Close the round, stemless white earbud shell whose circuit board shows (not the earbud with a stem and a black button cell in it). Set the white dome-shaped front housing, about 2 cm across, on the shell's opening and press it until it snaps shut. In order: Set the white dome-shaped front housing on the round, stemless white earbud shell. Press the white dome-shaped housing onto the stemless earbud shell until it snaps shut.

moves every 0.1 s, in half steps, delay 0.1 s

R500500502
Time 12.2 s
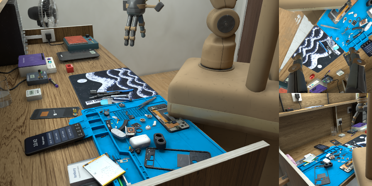C525 R498549456500600500463500407106t500437622i510562623m490562623e550480453

hold
hold
hold
R498500502
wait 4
R500502500
R502510481500496500500t500506500i500494500m500494500
R506518460500492500500t500512500i500489500m500489500
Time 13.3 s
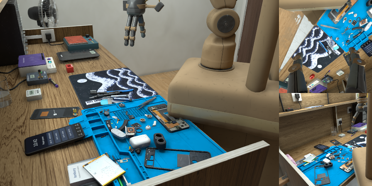C525 R498549455500600500463500407106t500437622i510562623m490562623e550480453

R508528439498488500500t500511500i500489500m500489500
R508536427498484500500t500510499i500490499m500490499
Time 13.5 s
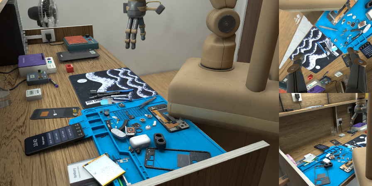C525 R499551451500600501465500406099t500442623i510556624m490556624e550480452

R509540423498484500500t500507500i500490499m500490499
R509540423498484500500t500506500i500489495m500489495
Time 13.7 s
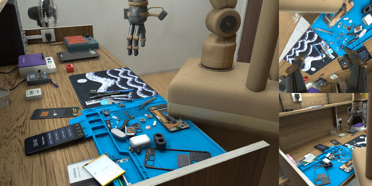C525 R500555443500600500471500404086t500449623i510550624m490550624e550480450

R509542423498484500500t500505499i500488490m500488490
R511544422496484499500t500506497i500487487m500487487
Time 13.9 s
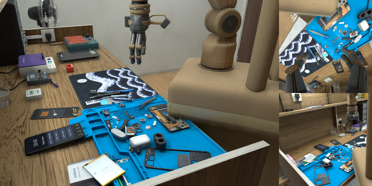C525 R501559434500600500477500403075t500453623i510543622m490543622e548481447

R509544423496484499500t500507493i500489490m500489490
R507544425498484500500t500508491i500490495m500490495
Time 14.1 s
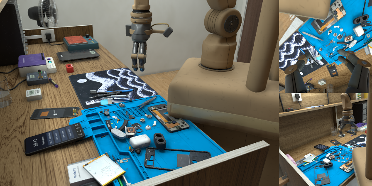C525 R502564426500600500482500402063t500457622i510534615m490534615e546482444

R508540437498486500500t500510488i500490498m500490498
R507530452496490501500t500510491i500494499m500494499
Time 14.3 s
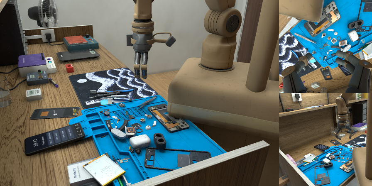C525 R503569417500600500488500401051t500462617i510528610m490528610e543484439

R503522467496492501500t500508495i500495499m500495499
R502514479t500506499i500496500m500496500
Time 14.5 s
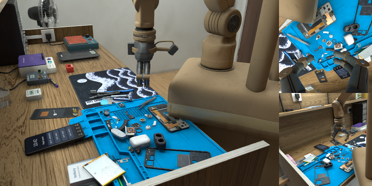C525 R504572413500600500492500400042t500467611i510523609m490523609e541486436

R500506492t500505500
R500502498t500508500
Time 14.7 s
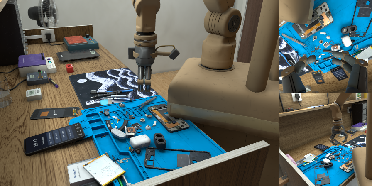C525 R504574409500600499494499400034t500473608i510521609m490521609e541487434

Rt500508498i500497499m500497499
Rt500502500i500499500m500499500
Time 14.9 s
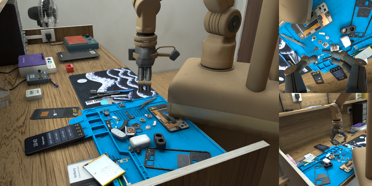C525 R504575408500600499494499400029t500476608i510519609m490519609e541487434

Rt500500499i500498500m500498500
Rt500507497i500493497m500493497
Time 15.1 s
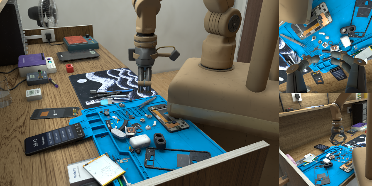C525 R504575408500600499494499400024t500480607i510518609m490518609e540487434

R500500502500498500500t500501500i500501500m500501500
Rt500500502i500502501m500502501
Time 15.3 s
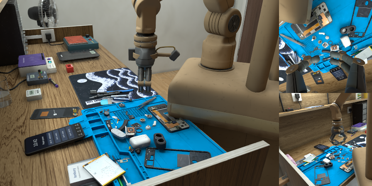C525 R504575408500600499494498400018t500482606i510515608m490515608e540487434

R502508502
R508522498t500499501
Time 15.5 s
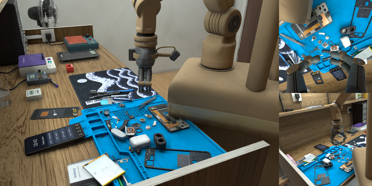C525 R504575408499600499495499400021t500481608i510517609m490517609e541487434

R511538494
R515552491500500498500
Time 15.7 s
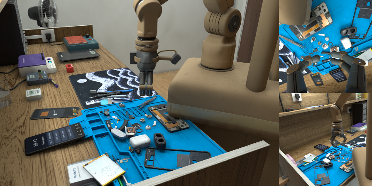C525 R505578408499600499495499400022t500481608i510518609m490518609e540488433

R515562491
R513564493
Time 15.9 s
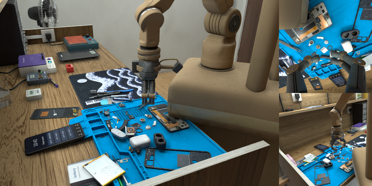C525 R507584406500600499495499400022t500481608i510518609m490518609e538490431

R509558496
R506546499
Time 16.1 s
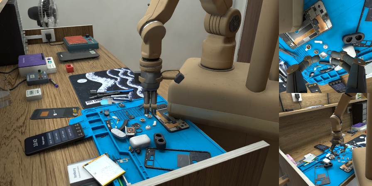C525 R508591405500600499495499400023t500481608i510518609m490518609e536493428

R502532502
R500520502
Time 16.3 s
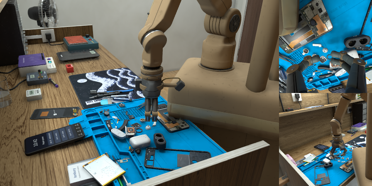C525 R509596405500600499495499400023t500481608i510518609m490518609e534496426

R500512502
R498504502500498500500
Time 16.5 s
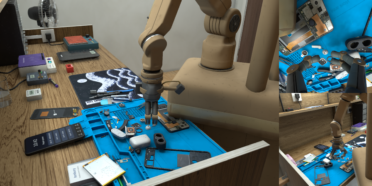C525 R509598405500600499495499400023t500481608i510518609m490518609e533497425

hold
hold
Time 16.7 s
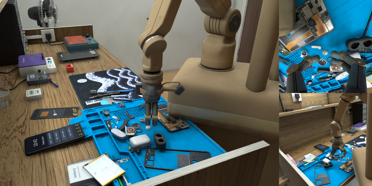C525 R509598405500600499496499400023t500481608i510518609m490518609e532498425

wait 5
R499502504
R497506505
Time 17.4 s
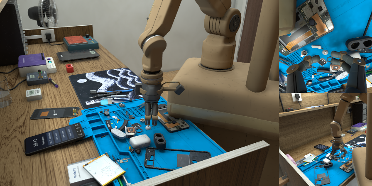C525 R509598405500600499496499400023t500481608i510518609m490518609e532498425

R495508503498502500500
R495510503
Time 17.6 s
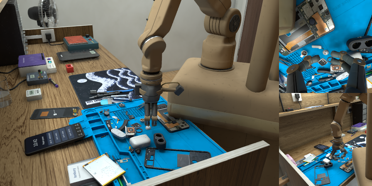C525 R508599406500600499496499400023t500481608i510518609m490518609e532498425

R495510503
R496510503
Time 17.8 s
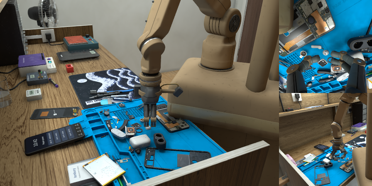C525 R508600406500600498495498400023t500481608i510518609m490518609e531499425

R498510502
R498510502
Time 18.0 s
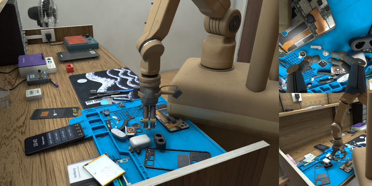C525 R507601406500600498495498400023t500481608i510518609m490518609e531500425

R498510502
R500510502500500502500
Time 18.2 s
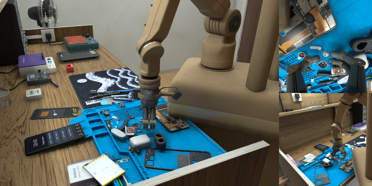C525 R507602406500600498495498400023t500481608i510518609m490518609e530500424

R500508502
R500506502
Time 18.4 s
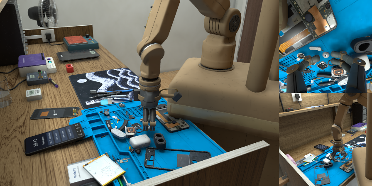C525 R507603406500600498495498400023t500481608i510518609m490518609e530501424

R500504502
R500504502
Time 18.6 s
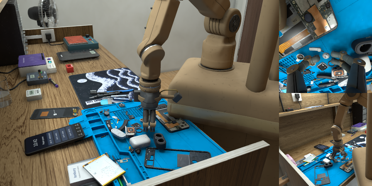C525 R507604406499600499495499400023t500481608i510518609m490518609e530502424

R498504502
R498504502
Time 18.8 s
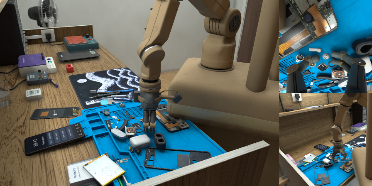C525 R507605406499600499495499400023t500481608i510518609m490518609e529502424

R500504502
R500504502
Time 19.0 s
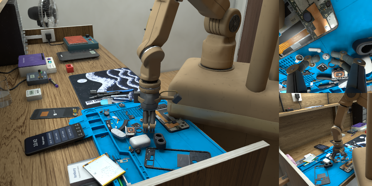C525 R507605406499600499495498400023t500481608i510518609m490518609e529502423

R500504502
R500504502
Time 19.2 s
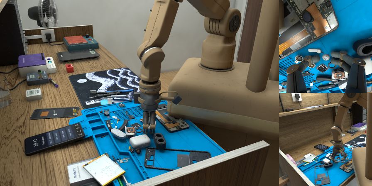C525 R507606406499600499495499400022t500481608i510518609m490518609e529503423

R500506502
R500500502
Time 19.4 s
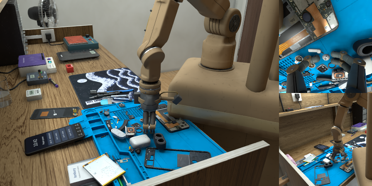C525 R507606406499600498495498400023t500481608i510518609m490518609e529503423

Rt500500501
hold
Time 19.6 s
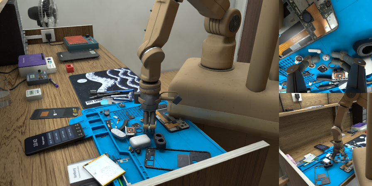C525 R507606406499600499495498400023t500481608i510518609m490518609e529503423

R498500502
hold
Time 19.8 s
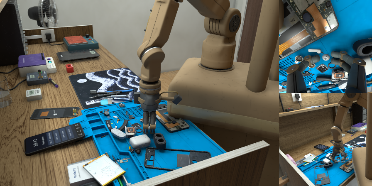C525 R507606406499600499495499400023t500481608i510518609m490518609e529503423

hold
R498500500
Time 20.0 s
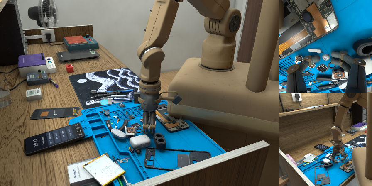C525 R507606406499600499495499400023t500481608i510518609m490518609e529503423

R496498501
R496500501
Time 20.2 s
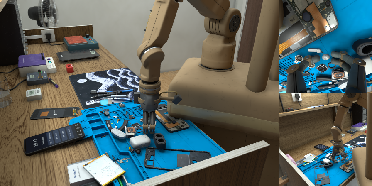C525 R507606406499600499495499400023t500481608i510518609m490518609e529503423

hold
hold
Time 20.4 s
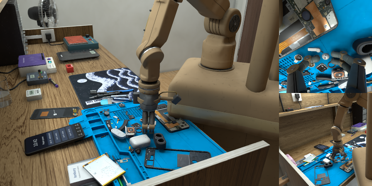C525 R507606406499600499495499400023t500481608i510518609m490518609e529503423

R498500500
hold
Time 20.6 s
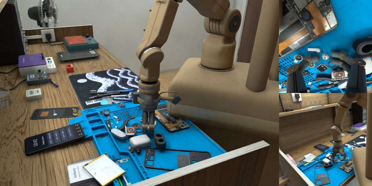C525 R507606406499600499495499400023t500481608i510518609m490518609e529503423

R498500502
hold
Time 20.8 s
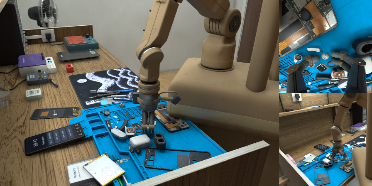C525 R507606405499600499495499400023t500481608i510518609m490518609e529503423

hold
hold
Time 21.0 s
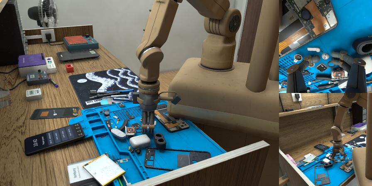C525 R507606405499600499495499400023t500481608i510518609m490518609e529503423

hold
hold
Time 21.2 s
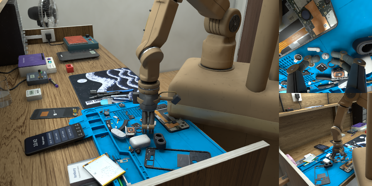C525 R507606405499600499495499400023t500481608i510518609m490518609e529503423

hold
hold
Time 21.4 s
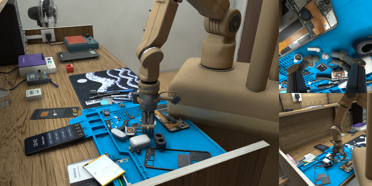C525 R507606406499600499495499400023t500481608i510518609m490518609e529503423

hold
hold
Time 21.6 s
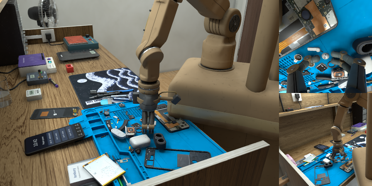C525 R507606406499600499495499400023t500481608i510518609m490518609e529503423

hold
hold
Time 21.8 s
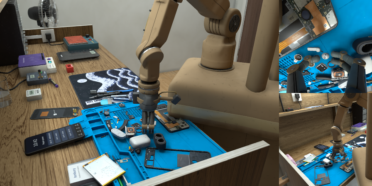C525 R507606406499600499495499400023t500481608i510518609m490518609e529503423

R500502502t500504500i500495500m500495500
R500504502t500505500
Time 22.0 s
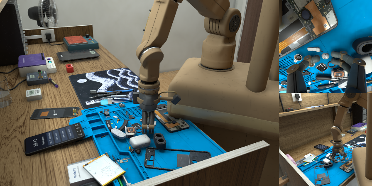C525 R507606406499600499495499400022t500481608i510518609m490518609e529503423

Ri500495500m500495500
R498504502t500503500i500495500m500495500
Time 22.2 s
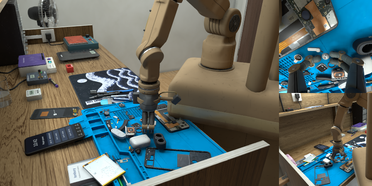C525 R507606406499600499495499400016t500484608i510514609m490514609e529503423

Rt500502500i500495500m500495500
Rt500502500i500495500m500495500
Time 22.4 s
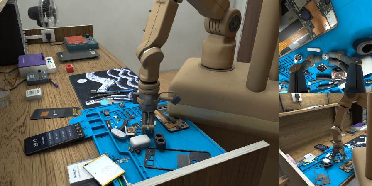C525 R507606406499600499495498400011t500486608i510512609m490512609e529503423

Rt500498500i500500501m500495500
Rm500495500
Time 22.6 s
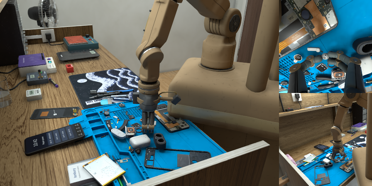C525 R507606405499600498495498400010t500486608i510511609m490510609e529503423

Ri500501500m500495500
Rt500499501m500495500
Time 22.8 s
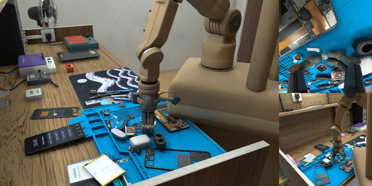C525 R507606405499600498495498400010t500485607i510511609m490508609e529503423

R500500502t500503500i500498500m500500499
R500494502t500506499i500496499m500498499
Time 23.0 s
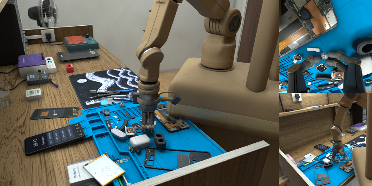C525 R507606405499600498495498400009t500485607i510511609m490505609e529503423

R500490502t500508496i500494497m500497497
R498486502t500506497
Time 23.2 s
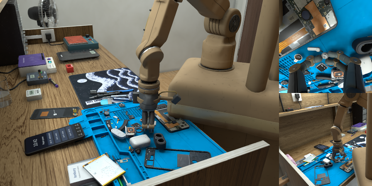C525 R507605405499600499495499400007t500486608i510512610m490505608e529503423

R499486504t500504498i500493497m500499500
R499488506i500498500
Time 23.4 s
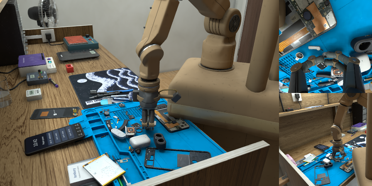C525 R506604405499600499495498400000t500491605i510507607m490502606e529502424

R499494504t500501501i500499501m500499501
Rt500502503i500498502m500500502
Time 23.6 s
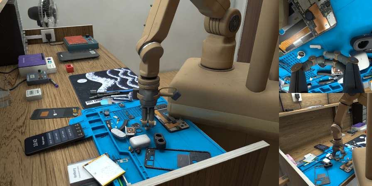C525 R506602406499600498495498400000t500491606i510506607m490503607e530501424

Rt500503503i500497502
Rt500504501
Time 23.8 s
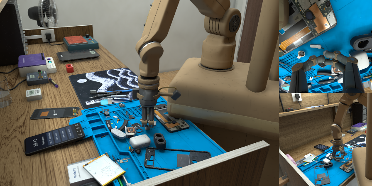C525 R506602406499600499495499400000t500492607i510505608m490503608e530501424

Rt500496500i500506500m500508500
R498502500t500490500i500512500m500513500
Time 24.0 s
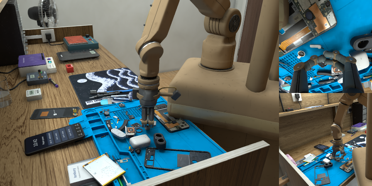C525 R506602406499600499495499400000t500494608i510504609m490503609e530501424

R498502498t500487500i500514500m500514500
Rt500491500
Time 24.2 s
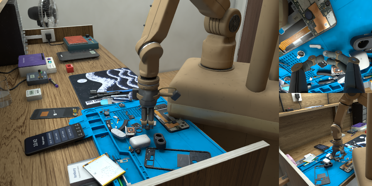C525 R506603406499600499495499400009t500488608i510511609m490511609e530501424

R498500500
R498502502
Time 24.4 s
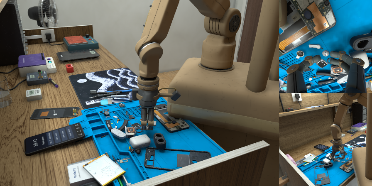C525 R506603405499600499495499400020t500482608i510517609m490517609e530501424

R500504502
hold
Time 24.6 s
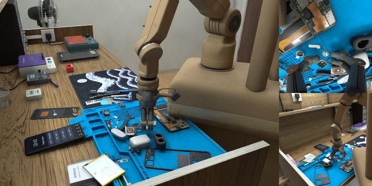C525 R506603405499600499495499400023t500481608i510518609m490518609e530501424

hold
hold
R500502502500500498500
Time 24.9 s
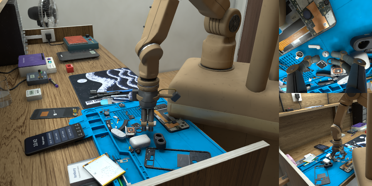C525 R506603405499600499495499400023t500481608i510518609m490518609e529502424

R500506500
R500508500
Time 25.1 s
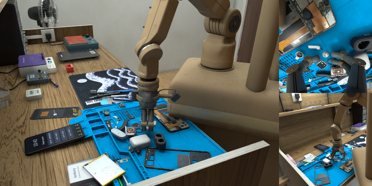C525 R506604405500600499495499400023t500481608i510518609m490518609e529502424

R500506502
R500506502
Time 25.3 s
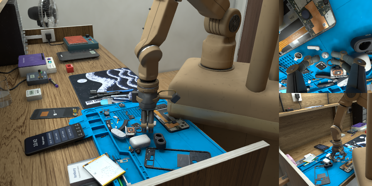C525 R506605405500600499495499400023t500481608i510518609m490518609e529503424

R500506502
R500506502
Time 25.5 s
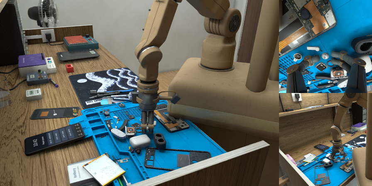C525 R506605405500600499495499400023t500481608i510518609m490518609e529503423

hold
R498502502
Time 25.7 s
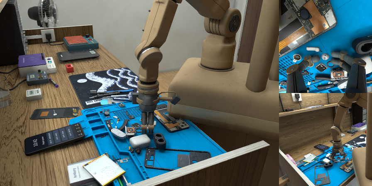C525 R506606405500600499495499400023t500481608i510518609m490518609e528503423

hold
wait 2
R498504502t500506500i500495500m500495500
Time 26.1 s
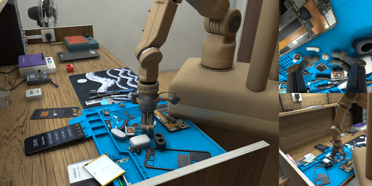C525 R506606405500600499495499400023t500481608i510518609m490518609e528503423

hold
Ri500495500
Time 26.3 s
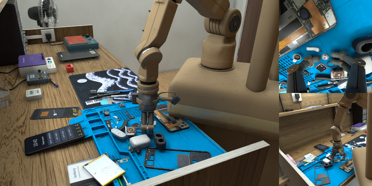C525 R506606405500600499495499400018t500483608i510516609m490516609e528504423

Ri500495501m500495501
Rt500502501
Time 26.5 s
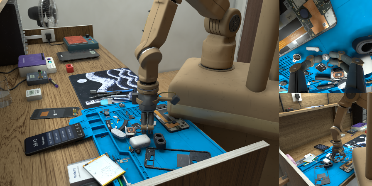C525 R506606405500600498495498400013t500486607i510514609m490514609e528504423

Ri500495501m500495501
Ri500495500m500498500
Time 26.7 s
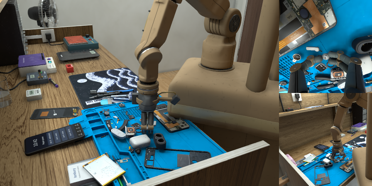C525 R506606405500600498495498400010t500487608i510512609m490512609e528504423

Rt500500499i500499499
Rt500503498i500498498m500497498
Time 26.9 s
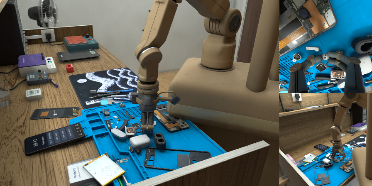C525 R506606405500600498495498400009t500487608i510510610m490511610e528503423

Rt500506496i500497497m500494497
Ri500496498
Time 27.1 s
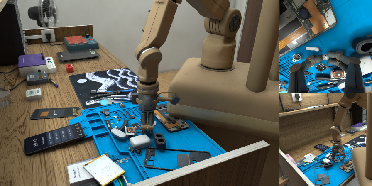C525 R506606405500600498495498400009t500487608i510510609m490512609e528504423

Rt500507496m500493497
Rt500507497
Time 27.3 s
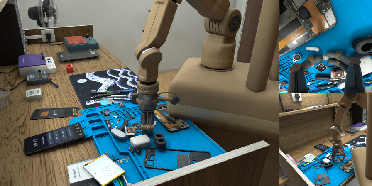C525 R506606405500600498495498400009t500487607i510510608m490512609e528504423

R499500504
R499498504
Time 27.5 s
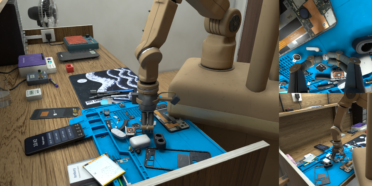C525 R506606405500600498495498400009t500487608i510510608m490512609e528504423

R498496502
R500494502
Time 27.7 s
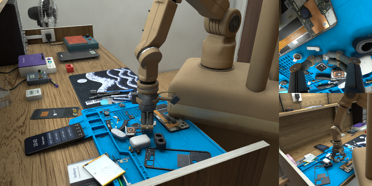C525 R506606405500600499495499400009t500487608i510510609m490512609e528503423

R500490502
R500488502
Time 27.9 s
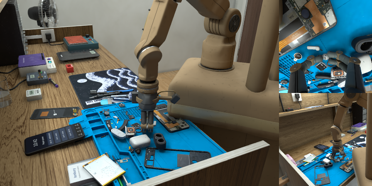C525 R506605405500600499495499400009t500487608i510510609m490512609e529503423

R499488504
R499490504
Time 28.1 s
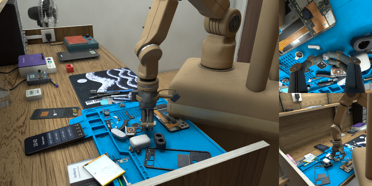C525 R506603405500600499495499400009t500487608i510510609m490512609e529502424

R499494504
hold
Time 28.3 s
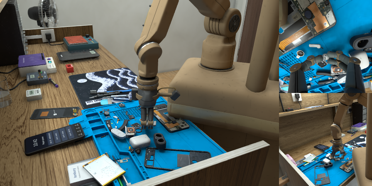C525 R506602406500600498495498400006t500489607i510509608m490510609e529501424

Rt500504498i500495498m500495498
Ri500496499m500497500
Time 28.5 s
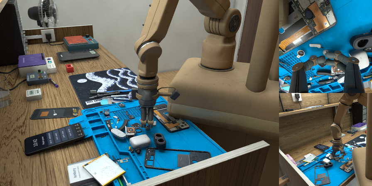C525 R506602406500600498495499400000t500493605i510507607m490506607e529501425

Rt500500503i500498502m500499503
Rt500501504i500498503m500499503
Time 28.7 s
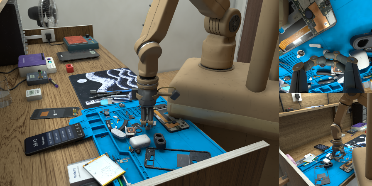C525 R506602406500600499495499400000t500494606i510504608m490504608e529501424

Ri500499502
hold
R500500500t500497500i500504500m500504500
R502502498t500491501i500510500m500510500
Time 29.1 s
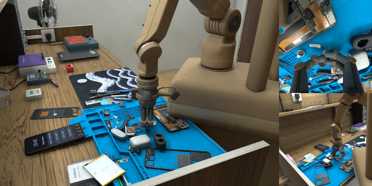C525 R506602406500600499495499400000t500495608i510504609m490504609e529501424

R502504500t500488500i500512500m500512500
R500506502i500510500m500510500
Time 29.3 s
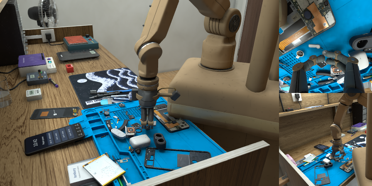C525 R506603405500600499495499400005t500490609i510509609m490509609e530501424

R500508502
R498508502
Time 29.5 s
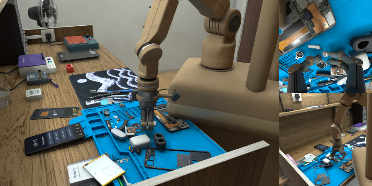C525 R506604405500600499495499400017t500484608i510515609m490515609e529502424

R498508502
R500508502
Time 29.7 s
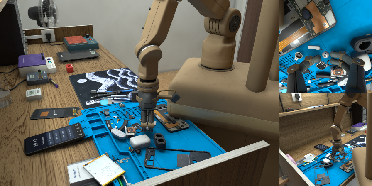C525 R506605405500600499495499400019t500483608i510516609m490517609e529502424

R500508502
R500506502
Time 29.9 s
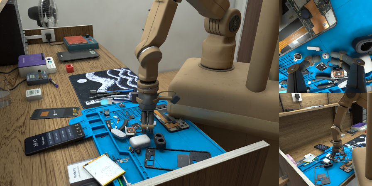C525 R506605405500600499495499400020t500482608i510517609m490517609e529503423

hold
hold
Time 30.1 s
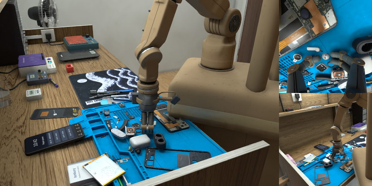C525 R506606405500600499495499400020t500483608i510517609m490517609e528503423

hold
Rt500505500i500496500m500496500
R498502500t500506500i500495500m500495500
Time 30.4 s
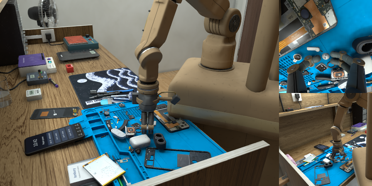C525 R506606405500600499495499400020t500483608i510517609m490517609e528503423

hold
Ri500495500m500495500
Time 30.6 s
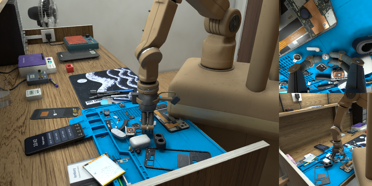C525 R506606405500600499495499400014t500486608i510514609m490514609e528504423

Rt500502500i500495500m500495500
Rt500497500i500501500
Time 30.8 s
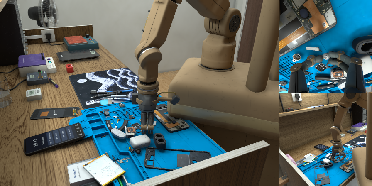C525 R506606405500600499495499400011t500488608i510513609m490513609e528504423

Rt500497500i500501500m500495500
Ri500501500m500495500
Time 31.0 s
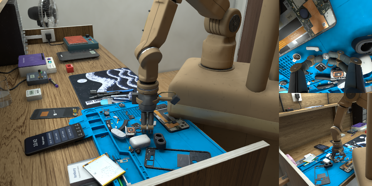C525 R506606405500600498495498400010t500487608i510512609m490511609e528504423

Rm500495500
Rm500495500
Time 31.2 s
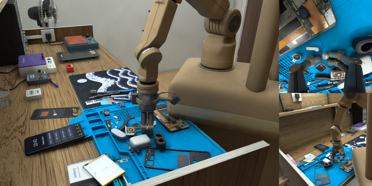C525 R506606405500600498495498400010t500486607i510512609m490508609e528504423

Rt500503500i500498500m500500499
Rt500505499i500497499m500500499
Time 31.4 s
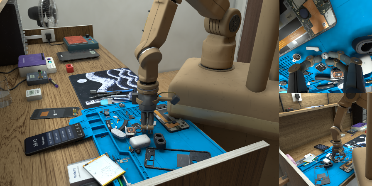C525 R506606405500600498495498400009t500485607i510512609m490505609e528504423

Rm500500499
Ri500496499
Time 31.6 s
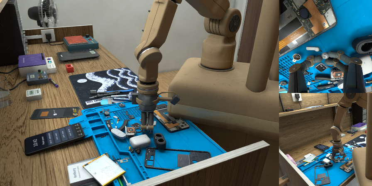C525 R506606405500600498495498400008t500486608i510513609m490505608e528504423

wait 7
R498500502
R498498502t500503499i500496499
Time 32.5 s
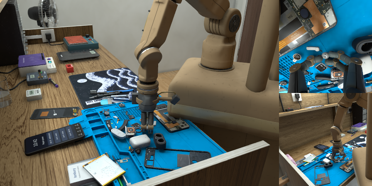C525 R506606405500600498495498400007t500487608i510513609m490504608e528504423

R500496502
R500494502i500496498
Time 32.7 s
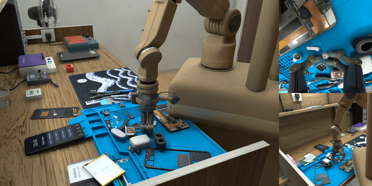C525 R506606405500600499495499400007t500487608i510513610m490504608e528503423

R498492502i500495498
hold
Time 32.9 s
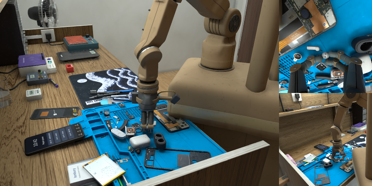C525 R506605405500600499495499400007t500487608i510513610m490504608e529503423

hold
hold
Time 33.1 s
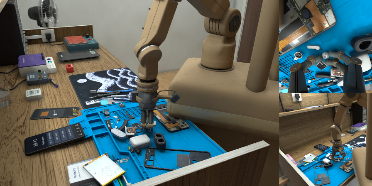C525 R506604405500600499495499400007t500487608i510513610m490504608e529503424

R499494504
R497490507
R496490513
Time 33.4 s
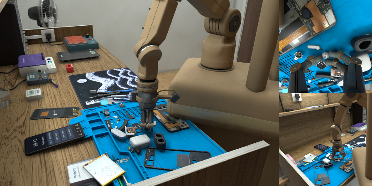C525 R506604405500600499495499400007t500487608i510513610m490504608e529502424

R492490522
R489492529
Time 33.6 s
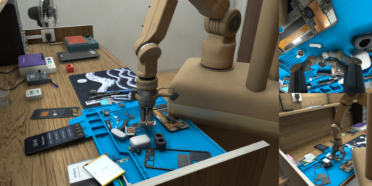C525 R505603406500600498495498400007t500487608i510513610m490504608e529501425

R486496531
R487500529
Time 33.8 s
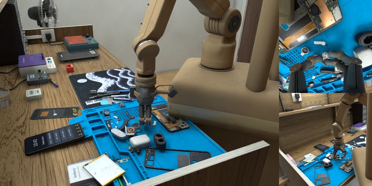C525 R504602409500600498495498400007t500487608i510513610m490504608e528500427

R491502526
R493506518
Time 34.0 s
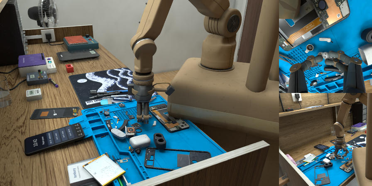C525 R503602412500600498495498400007t500487608i510513610m490504608e528500429

R496506509
R497506505
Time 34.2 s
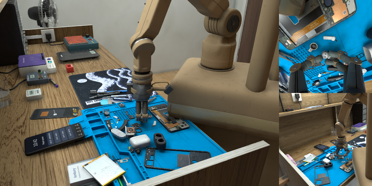C525 R502602414500600498495498400007t500487608i510513610m490504608e527500430

hold
R500502502
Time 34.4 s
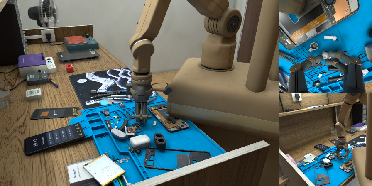C525 R502603415500600498495498400007t500487608i510513610m490504608e526501430

R500502502
hold
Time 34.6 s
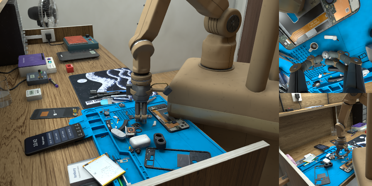C525 R502603415500600498495498400007t500487608i510513610m490504608e526501430

hold
Rt500502499i500496498
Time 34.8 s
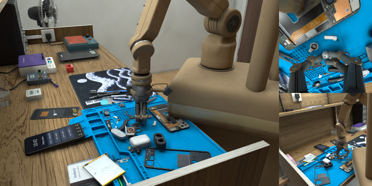C525 R502603415500600498495499400007t500487608i510513610m490504608e526501429

Rt500501500i500499499
Rt500499500i500501500m500501500
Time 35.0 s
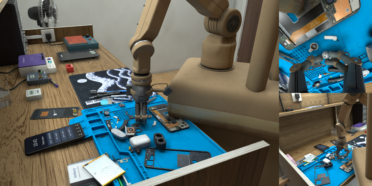C525 R502603415500600498495499400007t500487608i510513610m490504608e526501429

Rt500498500i500502500m500502500
Rt500497500i500503500m500503500
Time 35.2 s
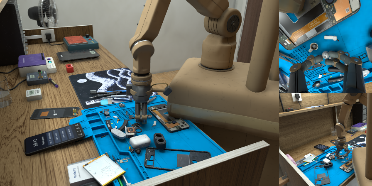C525 R502604415500600499495499400007t500487608i510513610m490504608e526501429

Rt500497500i500503500m500509501
Ri500501500
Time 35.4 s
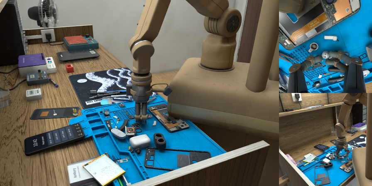C525 R502604415500600499495499400010t500485608i510514610m490506608e526501429

Ri500500499m500507501
Rt500501500
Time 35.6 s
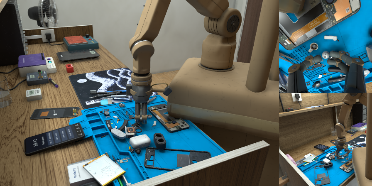C525 R502604415500600499495499400015t500484608i510516610m490511608e526501429

Rt500501500
R500498502
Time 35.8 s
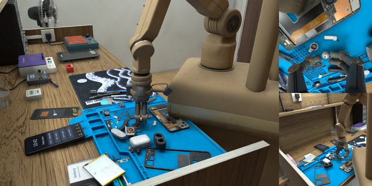C525 R502604415500600499495499400016t500484608i510515609m490513609e526501429

R500494502
R500488502
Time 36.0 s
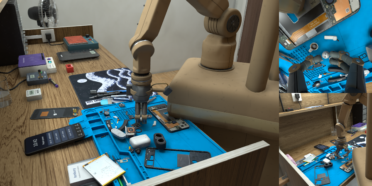C525 R502603415500600499495499400016t500485608i510515609m490514609e526501429

R500486500
R500488498
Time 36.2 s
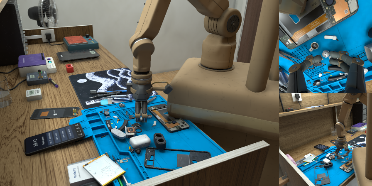C525 R502602415500600499495499400016t500485608i510515609m490514609e527500430

hold
hold
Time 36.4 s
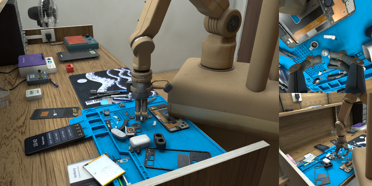C525 R502601414500600499495499400016t500485608i510515609m490514609e527500430

hold
R499500494
R499500484
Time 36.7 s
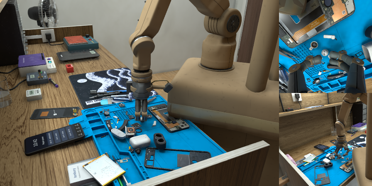C525 R502601414500600499495499400016t500485608i510515609m490514609e527499430

R501500484
R500500488
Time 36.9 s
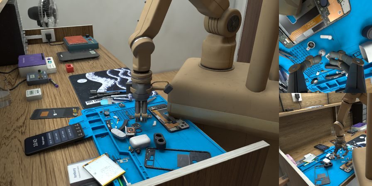C525 R502601412500600499495499400016t500485608i510515609m490514609e528500429

R499502494
R500504498
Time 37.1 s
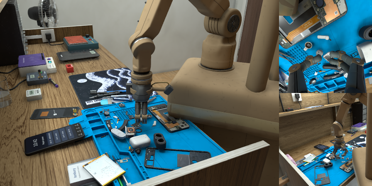C525 R502601411500600499495499400016t500485608i510515609m490514609e528500428

R500504500
R500504502
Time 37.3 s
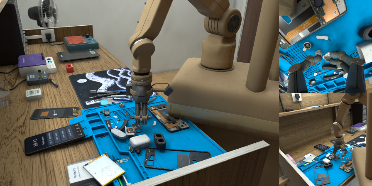C525 R502601410500600499495499400016t500485608i510515609m490514609e528501428

R499506504
R499510504
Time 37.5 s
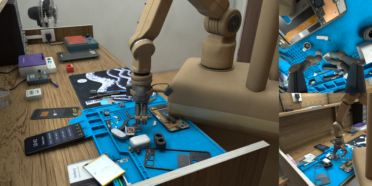C525 R502602410500600499495499400015t500485608i510515609m490514609e528501428

R500512502t500499501
R500514502t500498502
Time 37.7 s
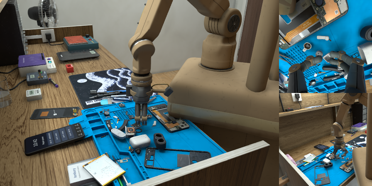C525 R502602411500600499495499400014t500486606i510515609m490514609e527501428

R498516502t500497504
R498516500t500496505
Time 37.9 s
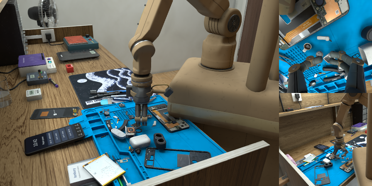C525 R502603411500600499495499400013t500487604i510515609m490514609e527502427

hold
R500512502t500494507
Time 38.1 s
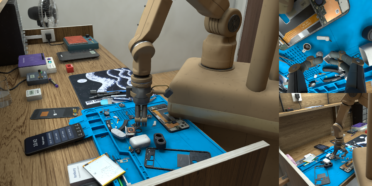C525 R502603411500600499495499400013t500488603i510515609m490514609e527502427

R500512502498500500500t500493508
Rt500492509
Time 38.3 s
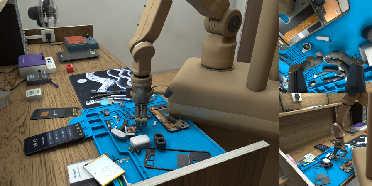C525 R502603411500600499495499400013t500488603i510515609m490514609e527502427

Rt500491510
Rt500491510
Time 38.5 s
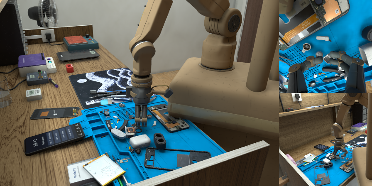C525 R502603411500600499495499400013t500487604i510515609m490514609e527502427

Rt500490511
Rt500489511
Rt500488511
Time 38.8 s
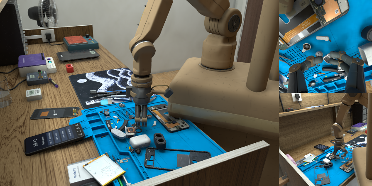C525 R502603410500600499495499400013t500487605i510515609m490514609e527502427

R500508502t500487511
R500502502t500486511
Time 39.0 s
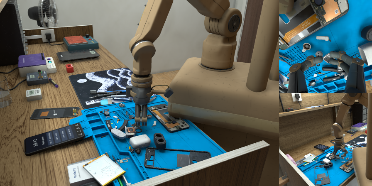C525 R502603410500600499495499400013t500487605i510515609m490514609e527502427

R500498502t500486510
R501496504
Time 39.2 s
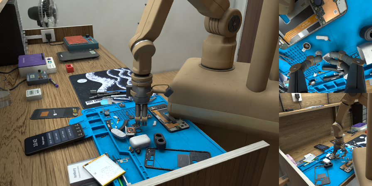C525 R502602410500600499495499400015t500485609i510515609m490514609e527501427

R501490504
R499482504t500492504
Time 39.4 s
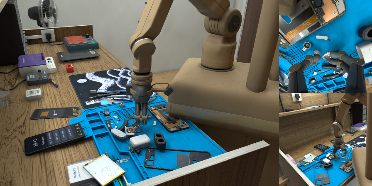C525 R502601410500600499495499400020t500481612i510515609m490514609e528500428

R499468504t500496501
R500452502t500505496
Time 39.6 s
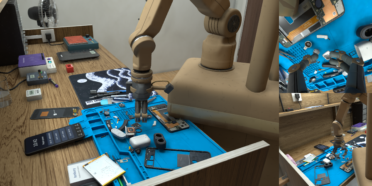C525 R502599410500600499495499400026t500475616i510515609m490514609e529499428

R500436502t500509493
R500426502t500509493
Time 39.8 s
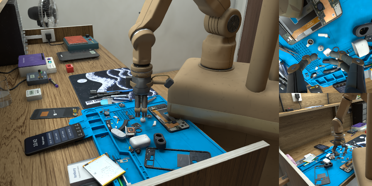C525 R502594410500600498495498400025t500475615i510515609m490514609e531496430

R500438502
R498460502
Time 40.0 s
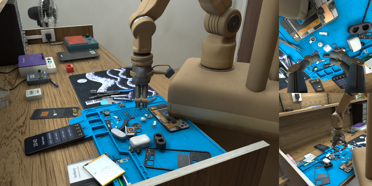C525 R502586410500600498495498400019t500482610i510515609m490514609e535492432

R498482502
hold
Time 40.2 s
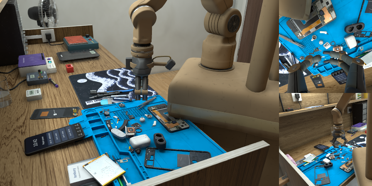C525 R502582410500600498495498400017t500483608i510515609m490514609e537490433

hold
R500500502
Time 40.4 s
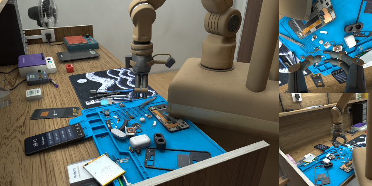C525 R502580410500600498495498400016t500484608i510515609m490514609e537490434

hold
hold
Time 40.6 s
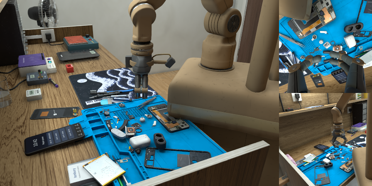C525 R502580410500600498495498400016t500484608i510515609m490514609e537490434

hold
hold
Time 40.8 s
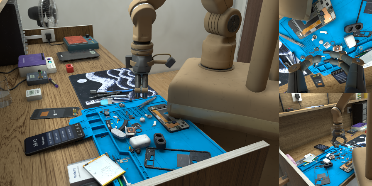C525 R502580410500600498495498400016t500484608i510515609m490514609e537490434

hold
hold
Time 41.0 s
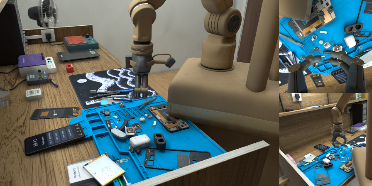C525 R502580410500600498495498400016t500484608i510515609m490514609e537490434

done
